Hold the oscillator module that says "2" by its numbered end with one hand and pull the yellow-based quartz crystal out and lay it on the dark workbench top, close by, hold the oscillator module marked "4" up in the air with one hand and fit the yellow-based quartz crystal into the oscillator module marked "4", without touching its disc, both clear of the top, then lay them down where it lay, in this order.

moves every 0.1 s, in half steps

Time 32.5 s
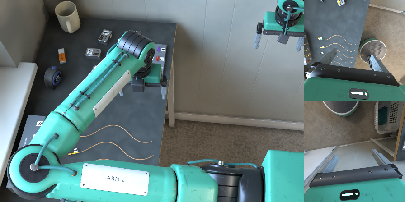C560 R578753436500600500401500513110e661690394 L478753400500600500599500486110e428694321

R503498497 L503498497
R503502497 L503502497
R501514499e496518501 L501514499e499518504
R501530499e496534501 L500528497e500536503
R501544499e496548501 L500542497e500548503
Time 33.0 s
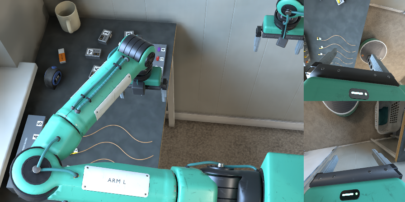C560 R578758436500600500401500513110e661694394 L478757400500600500599500486110e428697321

R501550499e497552503 L501550499e499550504
R501550496e497550503 L503550497e499548504
R501546496e499548501 L503546497e499548504
R503542497e499546501 L501542496e499548504
R503538497e499544501 L501538496e499546504
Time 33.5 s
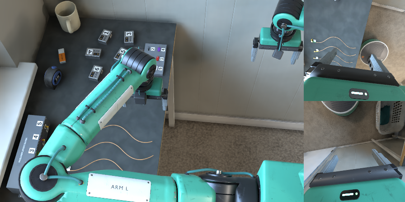C560 R578770436500600500401500513110e661706394 L478769400500600500599500486110e428709321

R501536499e496542501 L500536497e500542503
R500538497e496544501 L501538499e499544504
R501538496e496544501 L503538497e499544504
R503530497e497538500 L503530497e500542503
R503514497e496524499 L500514497e500530503
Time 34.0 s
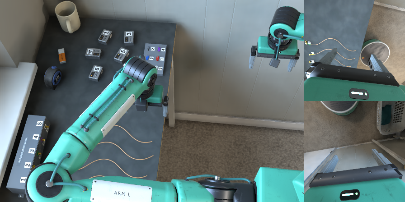C560 R578781436500600500401500513110e661717394 L478780400500600500599500486110e428720321

hold
hold
R501500499 L503498497
hold
R501500499500500500460 L501500499500500500460
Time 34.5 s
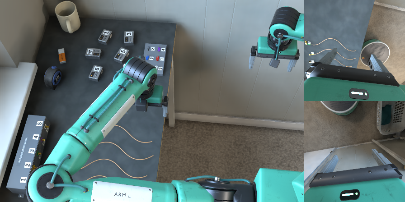C560 R578781436500600500401500513108e661718394 L478780400500600500599500486110e428721321

R489498497496506507460 L499502504500490500460
R470498499489516514460 L494504514499476499460
R448498499480528523476 L487506530499460496479
R426498500475538531500 L482512541497446494500
R417496501472542537500 L482512547496438493500
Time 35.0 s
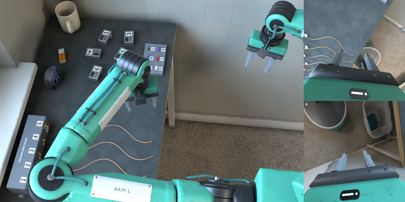C560 R567780436484598489406488532052e658724396 L475782406502600499599498514068e428723326

R414496502470544538500 L482512547494436494500
R414494502469546540500 L480512548496434496500e504498535
R412492503468546541500 L480512548497434494500e509490534
R412490503469546540500 L480510548497436494500e510486533
R412490506469546540500e483550509 L479512550497434494500e510484533
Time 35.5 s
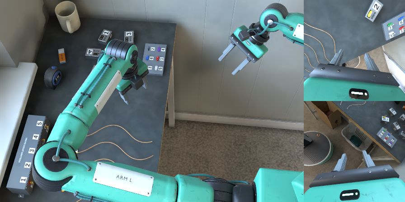C560 R541779438441577478439475575052e653738400 L469786421510599498569494572068e430722335

R415490506470544538500 L479512550497434494500e513482535
R419490507470542538500 L480512551497434494500e514480537
R434490507476536533500 L482512550497436494500e517480540
R452492506483526523500 L480512548496436493500
R473494501490516513500 L479510550497436494500
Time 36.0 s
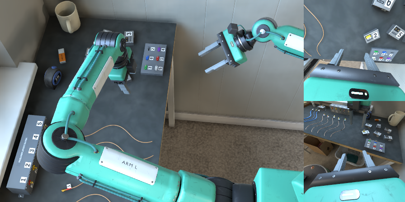C560 R523777441417554486472482594052e650749401 L464790435516599501515496599068e434717344

L479510550497434494500
R501498496500502503500 L480510548497436494500
L480510548497438494500
L483508540499450496500
L487506527500464497500
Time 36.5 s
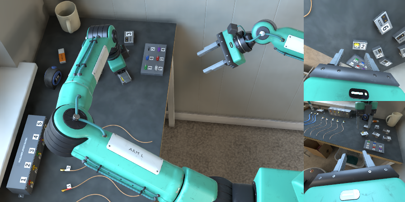C560 R523777441416552487474482595052e651750401 L458793448519598508463500593068e438714353

L494502514500478497500
hold
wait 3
R501498499
hold
L501496496
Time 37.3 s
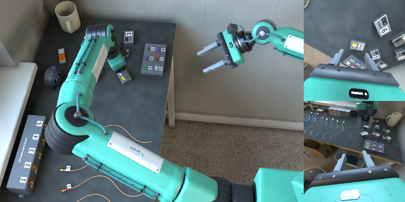C560 R523777441416552487474482595052e651750401 L458793449519598509457500590068e439714354

L503494494
hold
hold
hold
L499520504499498501500
L496542510
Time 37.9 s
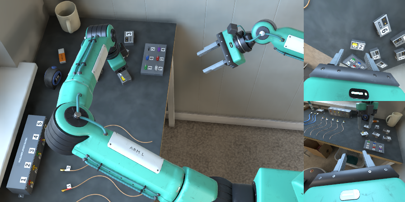C560 R523777441416552487474482595052e651750401 L458793449519598509457500590068e439714355

L496552510501498501500
L497546506501498501500
L500538500
L500528497
L501514496
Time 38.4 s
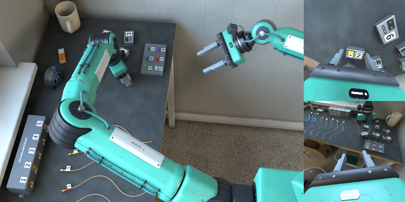C560 R523777441416552487474482595052e651750401 L457807451518598509456500590068e440718360

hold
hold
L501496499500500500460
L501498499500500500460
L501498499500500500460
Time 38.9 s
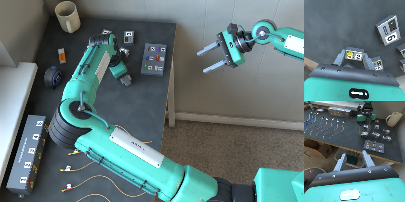C560 R523777441416552487474482595052e651750401 L457807451518598509456500590055e440718360

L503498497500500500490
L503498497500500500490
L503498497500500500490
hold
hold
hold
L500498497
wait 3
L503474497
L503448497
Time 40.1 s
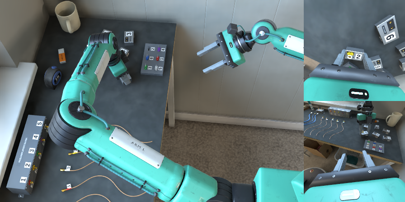C560 R523777441416553487474482595052e651750401 L457804451518598509456500590055e440718359

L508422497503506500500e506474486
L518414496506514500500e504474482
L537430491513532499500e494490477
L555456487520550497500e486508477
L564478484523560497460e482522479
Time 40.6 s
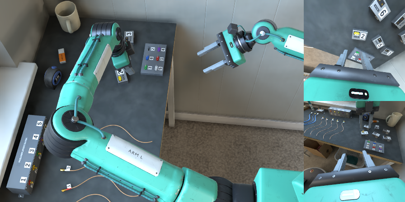C560 R523777441416552487474482595052e651750401 L464789450522597513477492597044e438714352

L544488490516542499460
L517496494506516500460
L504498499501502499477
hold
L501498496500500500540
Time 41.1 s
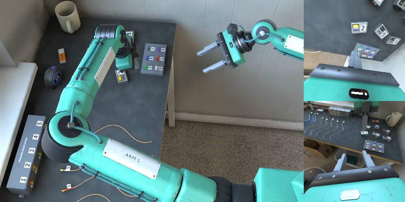C560 R523777441416552487474482595052e650750401 L469788449525595516495485599000e436716350

L492500497497496503540
L476506501493488501540
L458514506487482501540
L445520507483476503524
L446520506483478503500
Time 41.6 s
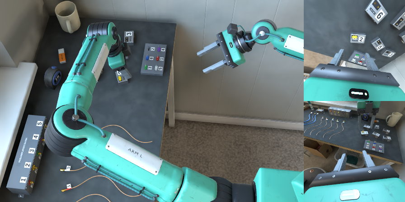C560 R523777441416553487474482595052e651750401 L460792450522597509481495598068e438716354

L456514504487482504500
L476506501492488503500
L492500497
L500498497
hold
hold
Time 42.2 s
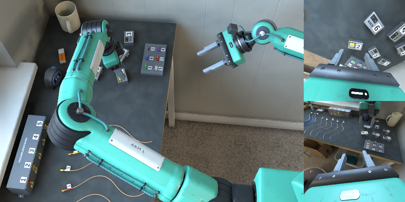C560 R523777441416552487474482595052e651750401 L455794451520598505474500597068e440715358

L500500497
L500520497
L501542499
L501550499
L501544499
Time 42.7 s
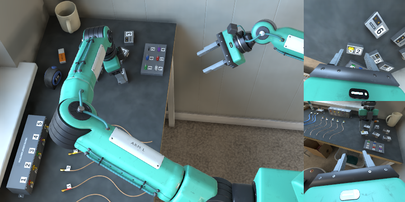C560 R523777441416553487474482595052e651750401 L455802451520598505474500597068e440718360

L500536497
L500528497
L500514497
L503502497
hold
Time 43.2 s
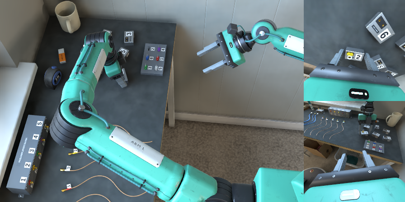C560 R523777441416552487474482595052e651750401 L455808451520598505474500597068e439720361

L503496497501500501460
L500496497501500501460
L500496497500500500460
L501496499500500500490
L503498497500500500490
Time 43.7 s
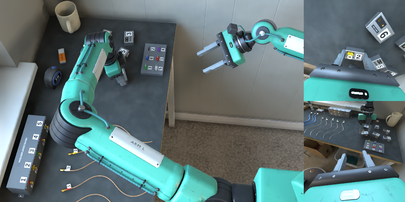C560 R523777441416552487474482595052e651750401 L455808452520598505475500597054e439720361

L503498497500500500490
hold
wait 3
L500472497
L503446497
L510420496503506500500
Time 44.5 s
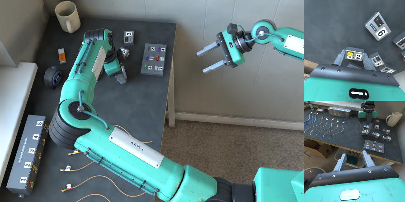C560 R523777441416552487474482595052e651750401 L455803452520598506474500597054e439718360

L521412493507516499500
L545428489514536497500
L566456484521552496500
L576478483525560494500
L581488482525564494500
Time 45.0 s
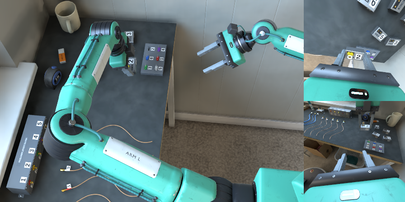C560 R523777441416552487474482595052e651750401 L465788449525596511504488599054e436718352

L581492482525564494500
L582490480527564493500
L581490479527564493500
L579492477525564494500
L579492477525564494500
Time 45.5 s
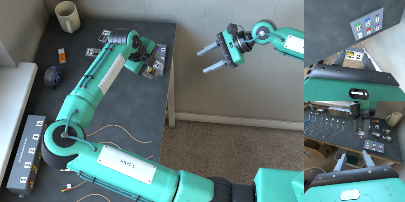C560 R523777441416552487474482595052e650750401 L486787444537591515556465575054e433725349

L581490479527562493500
L578490479525560494500
L572492479523558494500
L558492482518546496500
L541494487514534497500
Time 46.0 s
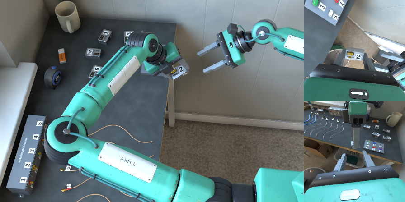C560 R523777441416552487474482595052e650750401 L506785439549586511583450525054e434726353

L523496491508518497500
hold
hold
hold
hold
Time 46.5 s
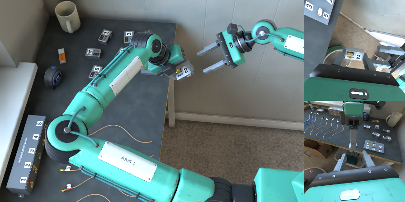C560 R523777441416552487474482595052e650750401 L510785438552585509584448513054e434726354

R484508493
R467518487497500500500
R456526484
R456524487
R462522490500502500500
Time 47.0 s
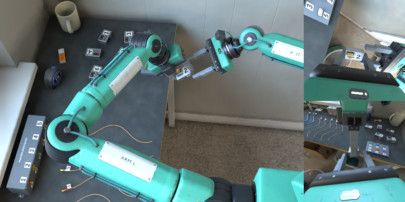C560 R513783438416552486474483595052e643753401 L510785438552585509584448513054e434726353

R472518492
R486510494
R496502496
hold
R503496497500500500460
R503496497500500500460
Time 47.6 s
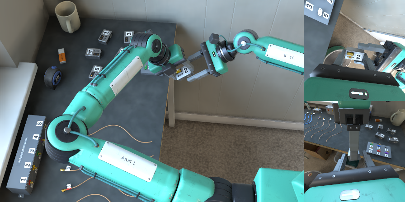C560 R510785438416552487475483595052e639754401 L510785438552585509584448513054e434726354

R501496499500500500460
R501498499500500500465
hold
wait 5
R504496496
hold
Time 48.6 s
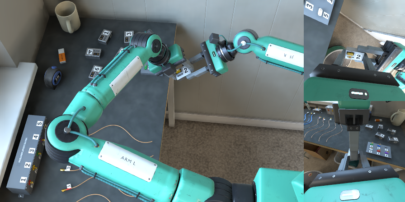C560 R510785438416552487475483595034e639754401 L510785438552585509584448513054e434726354

hold
hold
L500498497500500500514
hold
hold
hold
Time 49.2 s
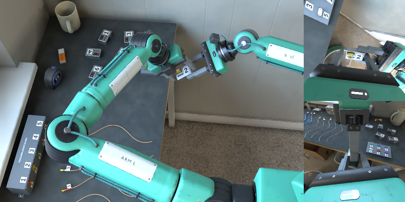C560 R510785438416553487475484595034e639754401 L510785438552585509584447513068e434726354

L497488494
L487472490
L477458483499502501500
L469448475497502500500
R501496496514492503500 L472458469492506497462
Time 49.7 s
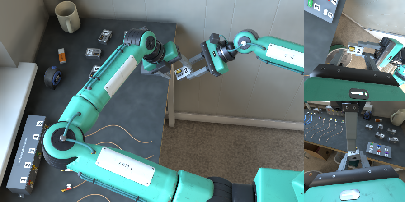C560 R510785438416552487475484595034e639754401 L505777435552585508584448513068e432728349

R501498496535478507500 L479486467484510496500
R501498499555466510500 L489504477484510499500
R503498500571456511500 L497504489
R503498497578452513500 L506504494
R501498496581450513500 L511514494
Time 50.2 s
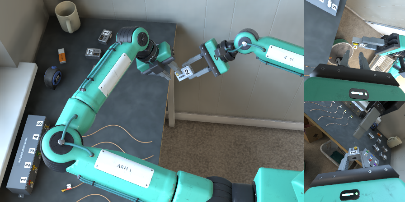C560 R510785438416553487452438562034e639760401 L502777431553585498584448513030e431729348

R500498497575452513500e493520496 L516520496
R501496499565458511500 L517522497
R503498497548470508500 L513516496
hold
hold
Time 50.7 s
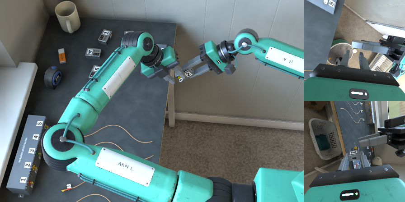C560 R510785438416552487446416508034e639763400 L505782430553585497584448513030e432729350

R501496499500500500500
L501498499
hold
hold
hold
L508506503
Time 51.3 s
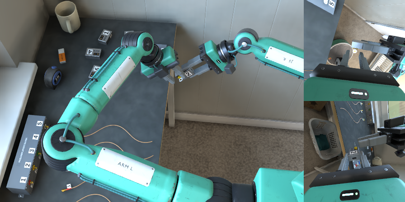C560 R510784438416552486446416509034e639763400 L505782430553585497584448513030e432729350

L513514507501498499500
L513516507
L510512501
L507504499
L504500499
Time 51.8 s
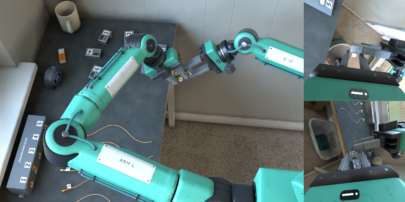C560 R510784438416553486446416509034e639763400 L507785432554584498584447513030e433728352

hold
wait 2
L500496497500500500470
hold
hold
L503498497
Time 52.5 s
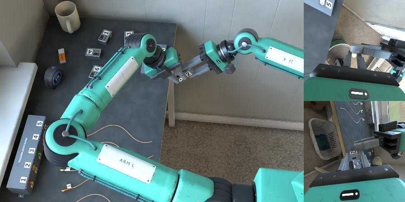C560 R510784438416552487446416509034e639763400 L507785432554584498584447513017e433728352

L503498494501500501500
L503496492
L504496487
L504496484
L504496482
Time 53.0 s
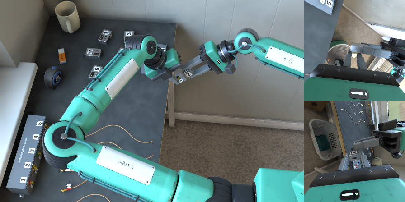C560 R510784437416552486446416508034e638763400 L507785431553585499584447513017e432729350

L503496477500502500500
L503496480
hold
hold
hold
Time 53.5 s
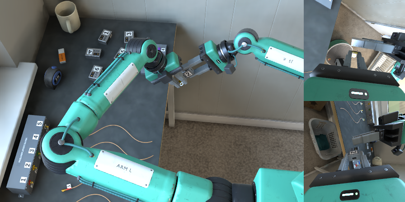C560 R510784438416553487446416509034e639763400 L507785428553585499584447512017e431731348

R503498497
hold
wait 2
L499498476501500501500
L491498458501502507500
L456506468506510523500
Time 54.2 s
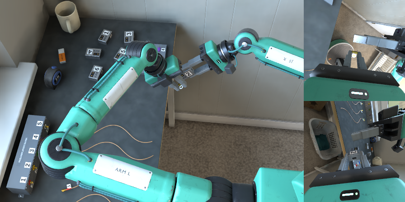C560 R510785438416552486446416509034e639763400 L506785424552586499585449512017e429735345

L417516493509520540500
L394524516511522548500
L390526526511524551500
L394532527510522549500
L405542524510520544500e503494508
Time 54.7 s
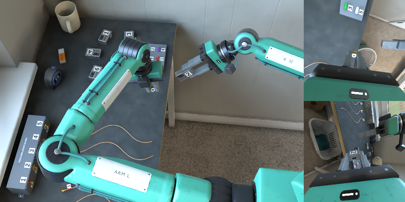C560 R510785438416552487446416509034e639763400 L484790427519598501598481493017e429733344

L435558514507514530500
L466570506504508516500
L489562500
L499546499
L501530499501500501500
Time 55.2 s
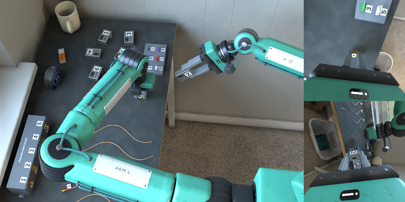C560 R510785438416553486446416509034e639763400 L472807430501600505599499484017e429736345

L501520499
L501510496
L501502496
hold
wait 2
L501500496
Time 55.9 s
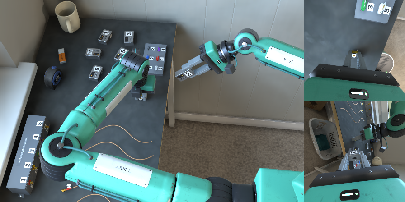C560 R510785438416552487446416509034e639763400 L472810430500600506599500484017e429736346

L500498497499498499513
L500496497
L501496496500500500500
hold
R503496497497502500500 L503492497
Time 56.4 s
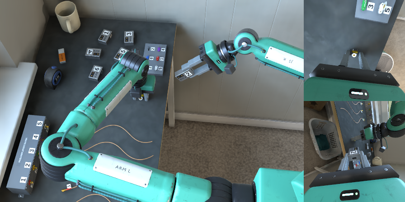C560 R510785438416552486446416509034e639763400 L472809430501600505599500484030e429736346

R503496497477514497500 L501472499
R501498499456528493500 L501446499
R501496499438540489500 L504418499
R501496496426546489500 L513400499499498496500
R503498497422550487500 L533396501499492484500e507472504
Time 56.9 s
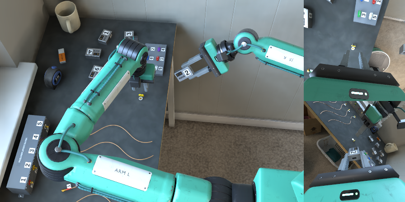C560 R510785438416552487452439563034e639760400 L473791430503600505599497485030e429733344

R503498497422550487500 L558404504497484472538e508474508
R501496499429544489500 L588426508497476458500
R503498497443536492500 L609450513497472446500
R503498497466520494500 L615472515497470443500
L607490517497472449500
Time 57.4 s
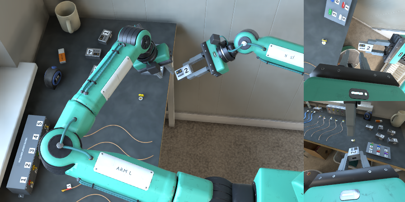C560 R510785438416553486474482595034e640755401 L498777433542590508590457508043e431729347

R500496497 L579514517497482466500
L551534517499492484500
L533540516
L523536511501500499460
L514520506501500499460
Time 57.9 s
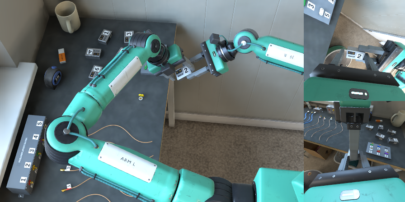C560 R510785438416553486473482595034e639755401 L509785438552585509584447513056e433726353

L506506500501500499460
L500502497500500500490
L500502497501500501490
L500502497501500501490
hold
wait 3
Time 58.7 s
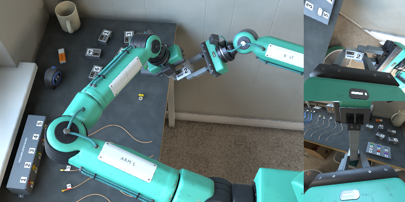C560 R510785438416553487473482595034e639755401 L510785438552585509584447513054e434727353

R503494497499500501518
hold
L501502499
hold
R511494500
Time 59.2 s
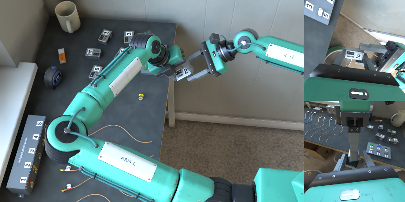C560 R510784438416553486473482595052e639755401 L509786438552585509584447513054e434727353

R527484501
R544470504501502501500 L494496500496492501500
R561456507e552474501 L483498503493480501500
R555444499497506503500 L467498507487466501500e496506493
R528434477493512504500 L451500510482452501500
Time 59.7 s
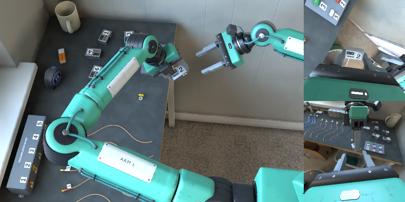C560 R522774439415551489477483596052e651749401 L504786439549586512580450532054e433727352

R506438466490514504500 L439500513477444503500
R499448470490512504500 L436498516477440503500
R500470480494508503500 L438500514477438503500
R501486490 L439502516476438504500
L438500514476440504500
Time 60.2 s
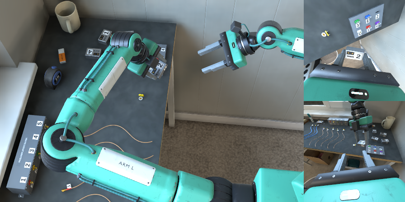C560 R522765434413549493486487598052e656741400 L487786444538591518549464579054e432726348

L439500513477440503500
L438500511477438503500
R501498496 L438500511476438504500
L438500511476440504500
L438500511477440503500
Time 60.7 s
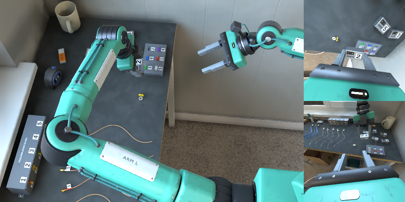C560 R522765433413549493485487598052e656741400 L470787448526595516498484599054e435719349

L438504511477438503500
L439510510477440503500
L451530507482450504500
L467558504489468503500
L483574500493484501500
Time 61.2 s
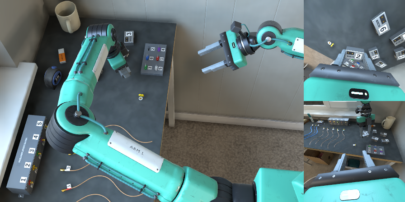C560 R522765433413549493485487598052e656741400 L458795451519598510458499591054e439715356

L494570497
L500552497501498501500
L501534496
L501518496
L503506497
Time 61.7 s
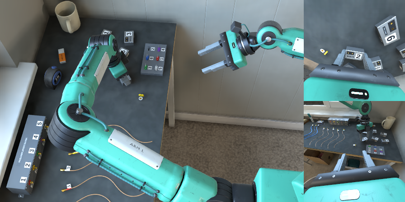C560 R522765433413549493485487598052e656741400 L457807451518598510455499590054e439719359

hold
hold
hold
L503504497500500500514
hold
hold
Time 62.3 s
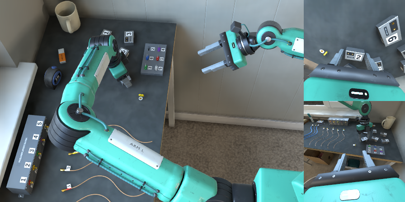C560 R522765433413549493485487598052e656741400 L457808451519598510455500590068e439720359

hold
L501490496
L500472497
L499450499500498500500
L490430510499488501500
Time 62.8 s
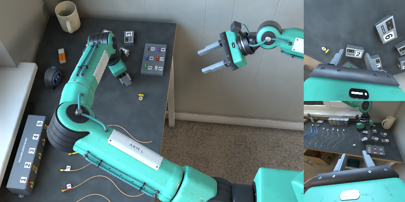C560 R522765433413549493485487598052e656741400 L457803451519598510455500589068e438718358

R503498497 L476426521499476501500
L456448538500456500500
L441480551500440500500
L432498557500432500500
L431498558501432501500
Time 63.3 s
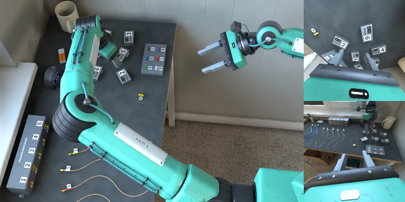C560 R522765433413549493485487598052e656741400 L446793461514598515426500568068e444714364

L434496555501434501500
L438496551501438501500
L451498541501450501500
L466498528501464501500
L483498511501480501500
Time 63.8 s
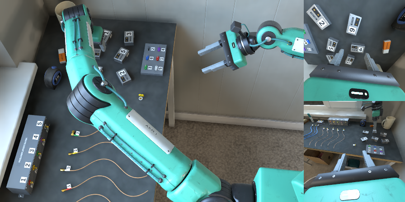C560 R522765434413549493485487598052e656741400 L430793475504598520402500518068e451716376

L494496500
hold
hold
hold
L497514508
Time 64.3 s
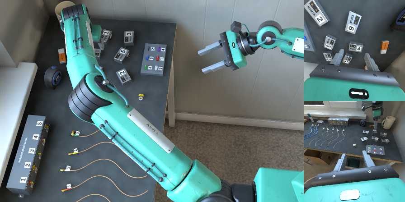C560 R522765433413549493485487598052e656741400 L429793476503598521401500515068e451716376

L494530517
L496538513
L500532503500500500500
L501528496
L501526496
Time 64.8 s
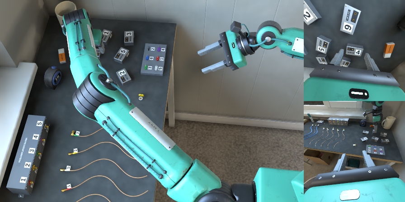C560 R522765433413549493485487598052e656741400 L428803478503598520401500515068e452722381

L503526497
L503526497
L503514497
hold
hold
L501496496500500500460
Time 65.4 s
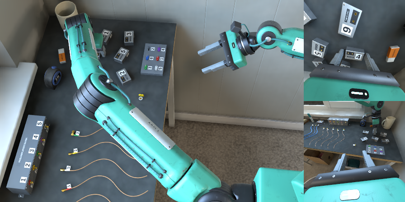C560 R522765433413549493485487598052e656741400 L428807478503598521401500515068e452724382

L500498497500500500460
L501498499500500500460
L503498497500500500490
L503498497500500500490
L501498496500500500490
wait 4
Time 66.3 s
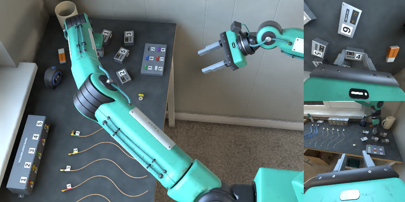C560 R522765433413549493485487598052e656741400 L428807478503598520401500515054e452724382

L503474497
L503448497
L510420496501506501500e510466493
L518412490504516501500
L538422482508534503500
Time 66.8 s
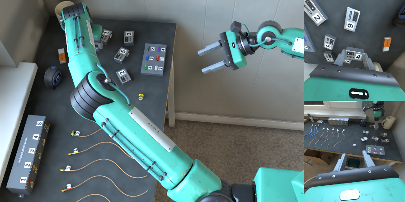C560 R522765433413549493485487598052e656741400 L430792477504597522403499523054e452717378

L554446472513552504500
L564466467517562503500
L566478465517564503500
L568484463517566503500
L571482463517566503500
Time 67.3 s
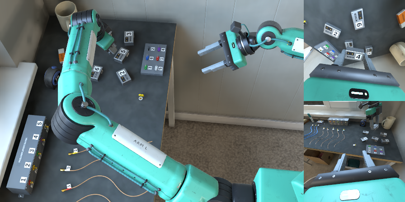C560 R522765433413549493485487598052e656741400 L445785469514594530426490567054e442714361

L571482463517566503500
L569484462516564504500
L569484462516564504500
L571484460517566503500
L569484459516566501500
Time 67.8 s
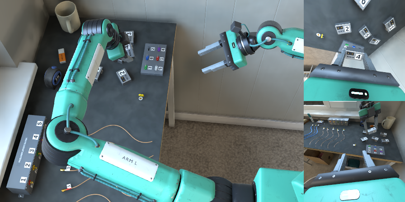C560 R522765433413549493485487598052e656741400 L465781459532590531484473595054e434722350

L566484459516564501500
L568484460517564503500
L568484460516566504500
L568484458516566504500
L568484458517566503500
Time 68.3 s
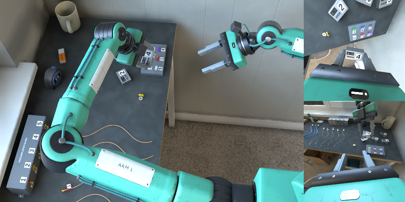C560 R522765434413549493485487598052e656741400 L482778448544587521540460582054e431727347

L566484456517566503500
L565486458516564504500
L565484458517564503500
L565484458517564503500
L562486458516564504500
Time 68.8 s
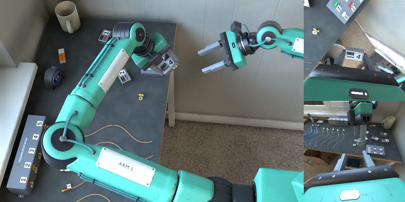C560 R522765433413549493485487598052e656741400 L497775439550587507577452543054e432726349

L558486462516560504500
L547488470513546501500
L533492476508534500500
L517494486503518500500
hold
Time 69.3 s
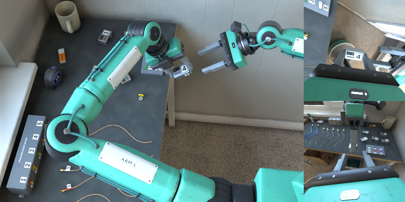C560 R522765433413549493485487598052e656741400 L508773432548587496587452507054e435723353

hold
hold
hold
R484508493497500500500
R465518490494500500500
R455524489496502501500
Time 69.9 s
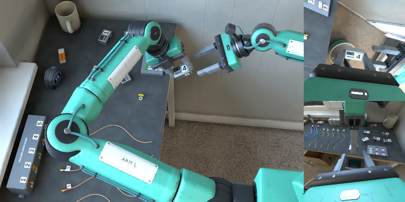C560 R518767433413549492485490598052e652742400 L508773432548587496587452507054e435723353

R455524492497502500500
R459524493
R462520493
R465518493e462514499
R469514494e462510499
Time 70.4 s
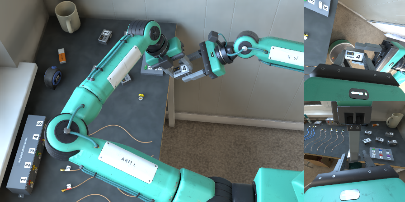C560 R506774431413548492486491599052e641746401 L508773432548587496587452507054e435723353

R483508497e480506497
R496502496e493508499
Re497506500
R503498497500500500460 L503498497
R503498497500500500460
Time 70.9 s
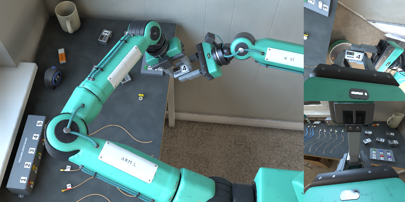C560 R504775431413548492486491599035e639746401 L508773432548587496587452507054e435722353

R503498497500500500460
hold
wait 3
L501498499501500501514
hold
hold
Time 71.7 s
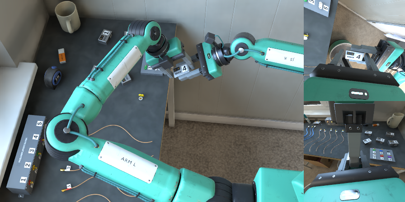C560 R504775431413548492486491599035e639746401 L508773432548588497588452507068e435722353

hold
R500498497 L500494494
L490476493
L475458489
L449458486503506511500
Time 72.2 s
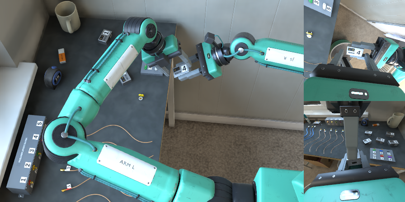C560 R504775431413549492486491599035e639746401 L505769431548588497588452507068e434723351

R503498497504498501500 L422472487507512527462
R503498497523488503500 L401506492511516542500
R503498497544476504500 L393538494514520551500e490518484
R501496499561466507500 L398562497513520549500
R501496499574460508500e494528500 L412574497510518544500e497514497
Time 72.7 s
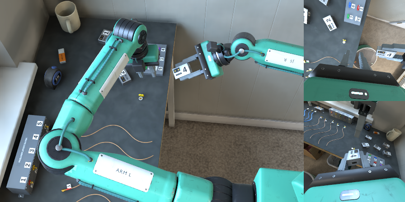C560 R504775431413548492469457585035e639750401 L478775430512599503599488489030e431727345

R501498499576458508500 L442584499509512531500e490534493
R503498497576458508500 L470590496506506517500
R501498499569462507500 L487594496501502507500
R501498499557468506500 L497590497
R503498497531482503500 L501574496
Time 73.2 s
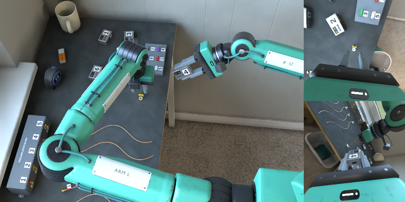C560 R504775431413548492452418532035e639757401 L472799430501600505599500484030e429735345

R503496497511494500500 L503554497
R501496496503500500500 L501526499
hold
hold
L501498496
hold
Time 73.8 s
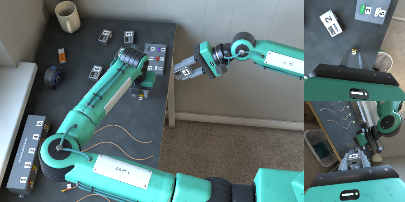C560 R504775431413548492452418530035e639757401 L472804430501600505599500484030e429736345

hold
L501496499
hold
hold
hold
L500508497
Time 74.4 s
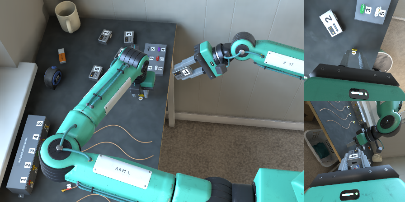C560 R504775431413548492452418530035e639757401 L472805430501600505599500484030e429736345

L500520497501502501500
L500524497
L501518496
L501508496
hold
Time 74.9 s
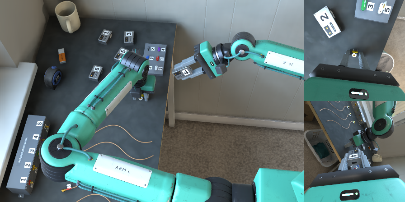C560 R504775431413548492452418530035e639757401 L472810430500600506599501483030e429737346

hold
L501498499500500500470
hold
hold
hold
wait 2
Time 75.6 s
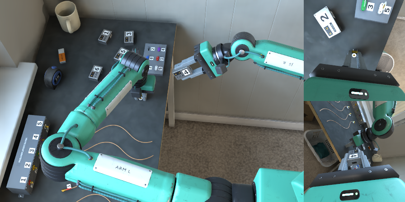C560 R504775431413548492452418530035e639757401 L472810430500600506599500483017e429736346

L501476496
L501450496
L501424499
L501408499e501482496
L503396497e503478497
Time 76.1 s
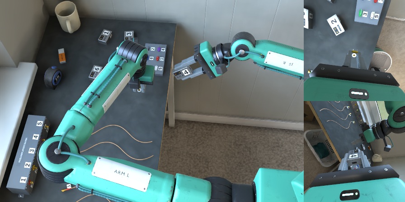C560 R504775431413548492452418530035e639757401 L472793430501600506599500483017e428735344

L504394496499498499500e507468501
L514394497494498494500e513456510
L527398496489496486500e518446516
L551410491480490472500
L571422489473486459500
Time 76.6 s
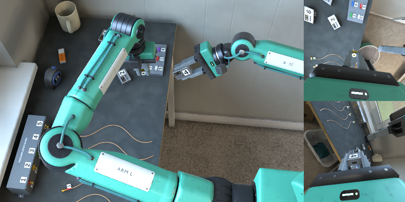C560 R504775431413548492452418530035e639757401 L479767429516599496598484490017e432724346

L579438489467486453500
L578450490469486455500
L562462491476488462500
L544472493483492472500
L523486494490496484500
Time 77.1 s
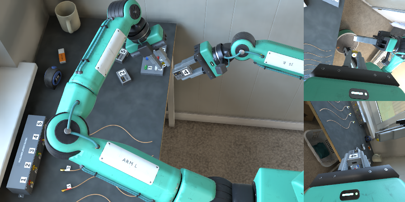C560 R504775431413548492452418530035e639757401 L494757427546586478589454505017e436718352

L510494496
L503498497
hold
hold
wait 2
L511516492
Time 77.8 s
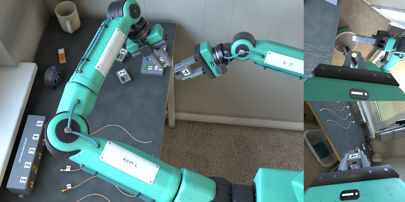C560 R504775431413548492452418530035e639757401 L495757427548585477587452507017e436718352

L523534486
L533552482
L538558482
L531550491
L521534501
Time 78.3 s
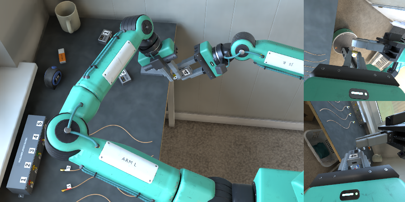C560 R504775431413548492452418530035e639757401 L503770424548585477587452506017e435721353

L511516503
hold
hold
hold
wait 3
L501496499
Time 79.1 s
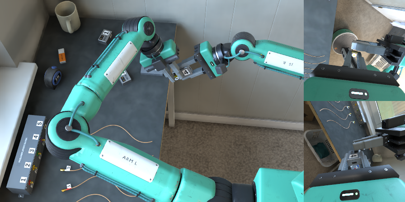C560 R504775431413548492452418530035e639757401 L504772424548585477587452507017e435721354

L501496501
L503498503
L504498504
L503498506
L501500507
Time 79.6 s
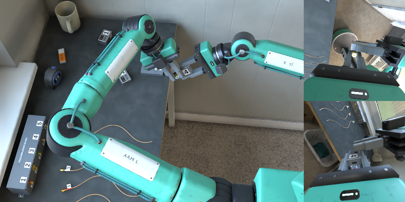C560 R504775432413548493452418530035e639757401 L504772426548584476587452507017e436720355

L501500507
L501500507501500501500
hold
hold
hold
L501500504
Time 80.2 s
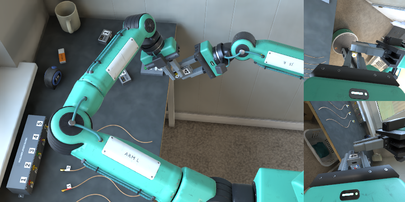C560 R504775432413548493452418530035e639757401 L504772427548584476587452506017e437720356

L501500507
L501500510
L501500510
hold
hold
hold
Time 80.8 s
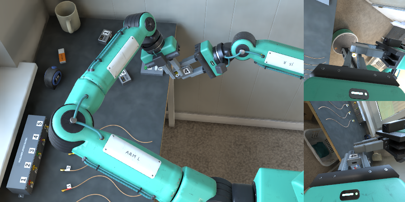C560 R504776432413548494452418530035e639757401 L504772428548584475587452506017e438719357

L499498499
L500496494
L500494492
L500494489
hold
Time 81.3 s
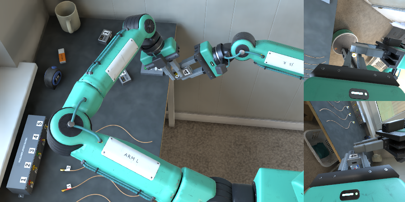C560 R504775431413548492452417530035e639757401 L504772426548585477587452506017e437720355

hold
hold
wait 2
L501498499500500500513
hold
hold
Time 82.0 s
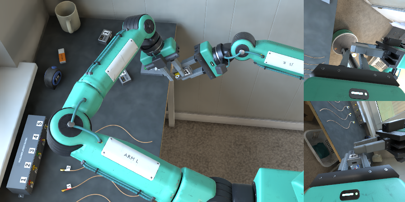C560 R504775431413548492452418530035e639757401 L504772427548584477587452507030e437720355

hold
L500494497
L492478500
L483460503
L483454506508496500500
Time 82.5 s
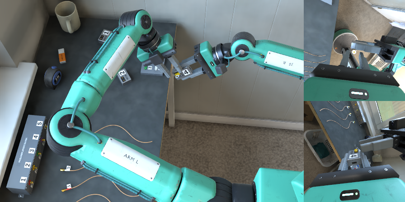C560 R504775431413548492452418530035e639757401 L501767427548585478587452506030e437719355

R503498497497502500500 L492458508518490501538
R503498497479512499500 L503472506523486503500
R503496497458524497500 L511486503523486503500e483524477
R501496499441532494500 L511496500516492501500
R501496499429538494500
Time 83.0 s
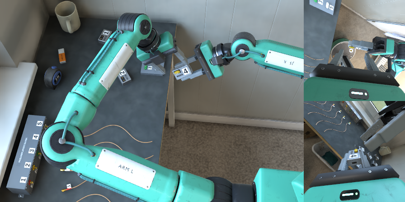C560 R504775431413548492458436564035e639755401 L502762429548587497587452507068e433723349

R501498499425542493500e497470500 Le501500504
R503496497426540492500 L504500499
R501496496434536493500 L508510500
R501498496446530494500 L516524501
R501498499469518497500 L523536506
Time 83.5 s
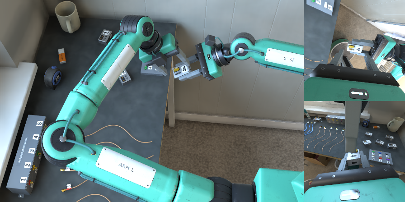C560 R504775431413548492483486598035e639747401 L504766430548587496587452507068e433723349

L524540507
R503498497 L521536507
R503498497500500500500 L516526504
L510512501
hold
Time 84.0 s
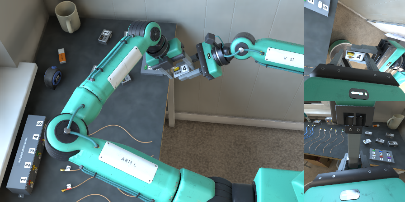C560 R504775431413548492485489598035e639747401 L508774432548587496587452507068e435722353

L503498497
L501498496500500500460
L501498496500500500460
L501498499500500500460
L501498499500498500490
L501498499500498500490
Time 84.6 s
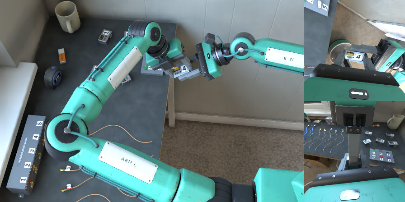C560 R504775431413548492484489598035e639747401 L508774432549587496587452507054e435722353

L500498497500500500490
hold
hold
hold
hold
R503496497501500501517
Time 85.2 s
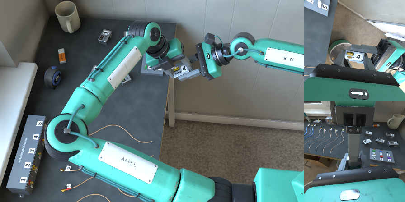C560 R504775431413548492484489598035e639747401 L508774432549587496587452507054e435723353

hold
hold
R503498497 L503496497
R513492499
R530482501
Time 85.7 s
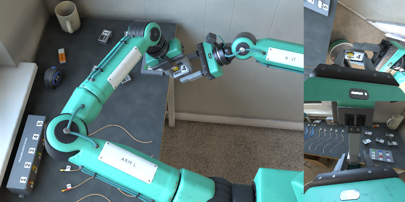C560 R506774432413548492485488598052e640747401 L508774432549587496587452507054e435723353

R552470504
R569460507
R571458508 L494498503499492501500
R557466506500500500500 L482500510494478500500
R535480501 L465502521490462499500
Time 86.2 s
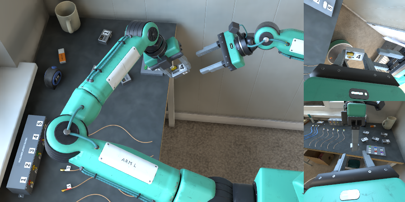C560 R521766434413548492485488598052e654743400 L505774433549587499586452518054e434723352

L451504530487448496500
L442506535484440496500
R500498497 L439506538483436497500
L438504540483434497500
L439504538483434497500
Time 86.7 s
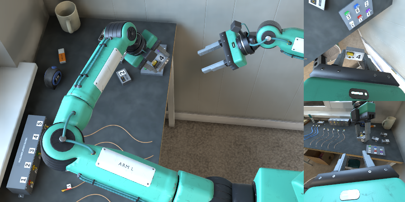C560 R522765434413548492485488598052e656742400 L489776444549586514559456568054e432726348

L438506537484434499500
L435506537484434499500
L435506537484436496500
L435506537484436496500
L435506537483434497500
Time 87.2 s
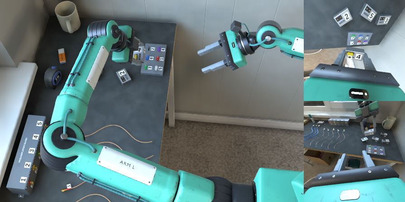C560 R521765434413548492485488598052e656742400 L472778455539588527507468594054e433723348

L436506535483434497500
L436506535483434497500
L435506534483434497500
L434506535484434499500
L434506533484436499500
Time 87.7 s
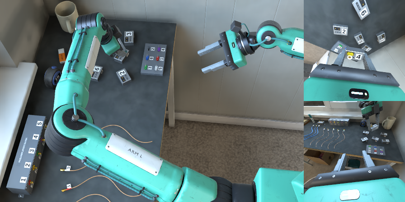C560 R521765434413548492485488598052e656742400 L454781465523592532450483585054e438715354

L435506531483436497500
L435506531483434497500
L435506531483434497500
L435506531484434499500
L438514531484436499500
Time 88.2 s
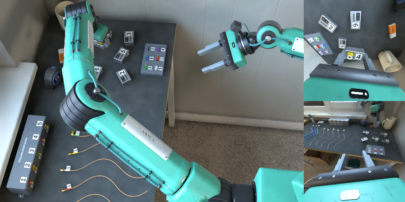C560 R522765434413548492485488598052e656742400 L438783473510596527412496548054e448711368

L441530528486438497500
L455552520489452497500
L475574509494474500500
L490580501499490501500
L499572496
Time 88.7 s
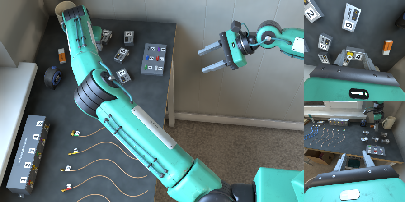C560 R521766434413548492485488598052e656742400 L428799479503598520401500514054e453719381

R503496497 L501554496500500500500
L503536497
L503520497
hold
hold
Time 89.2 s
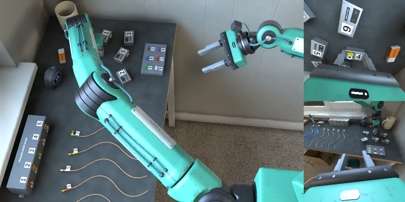C560 R522765434413548492485488598052e656742400 L428808479503598521401500514054e453724383

hold
L501500496500500500514
hold
hold
hold
L503492497
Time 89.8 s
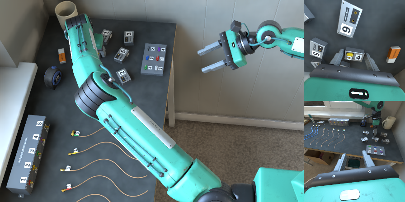C560 R521765434413548492485488598052e656742400 L428809479503598521401500514068e453724382

L503476497
L503456497
L503432497
L503416497
L503410497e516470501
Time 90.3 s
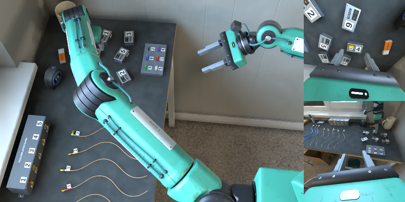C560 R522765434413548492485488598052e656742400 L428796479503598521401500514068e453719380

L503414497
L503432497
L503452497
L500474497
hold
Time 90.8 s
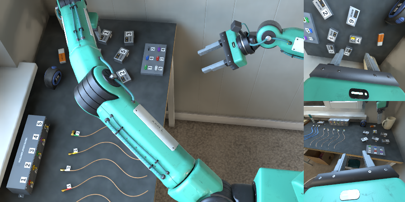C560 R522765434413548492485488598052e656742400 L428781479503598521401500514068e455713379

hold
hold
hold
hold
hold
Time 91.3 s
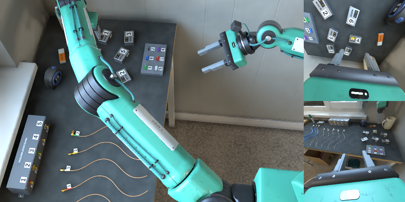C560 R522765434413548492485488598052e656742400 L428781479503598521401500514068e455713379

hold
hold
hold
hold
hold
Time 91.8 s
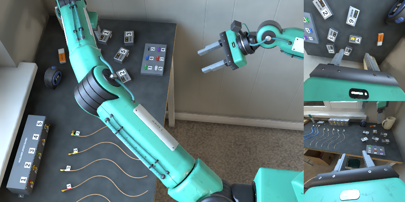C560 R522765434413548492485488598052e656742400 L428781479503598521401500514068e455713379

done
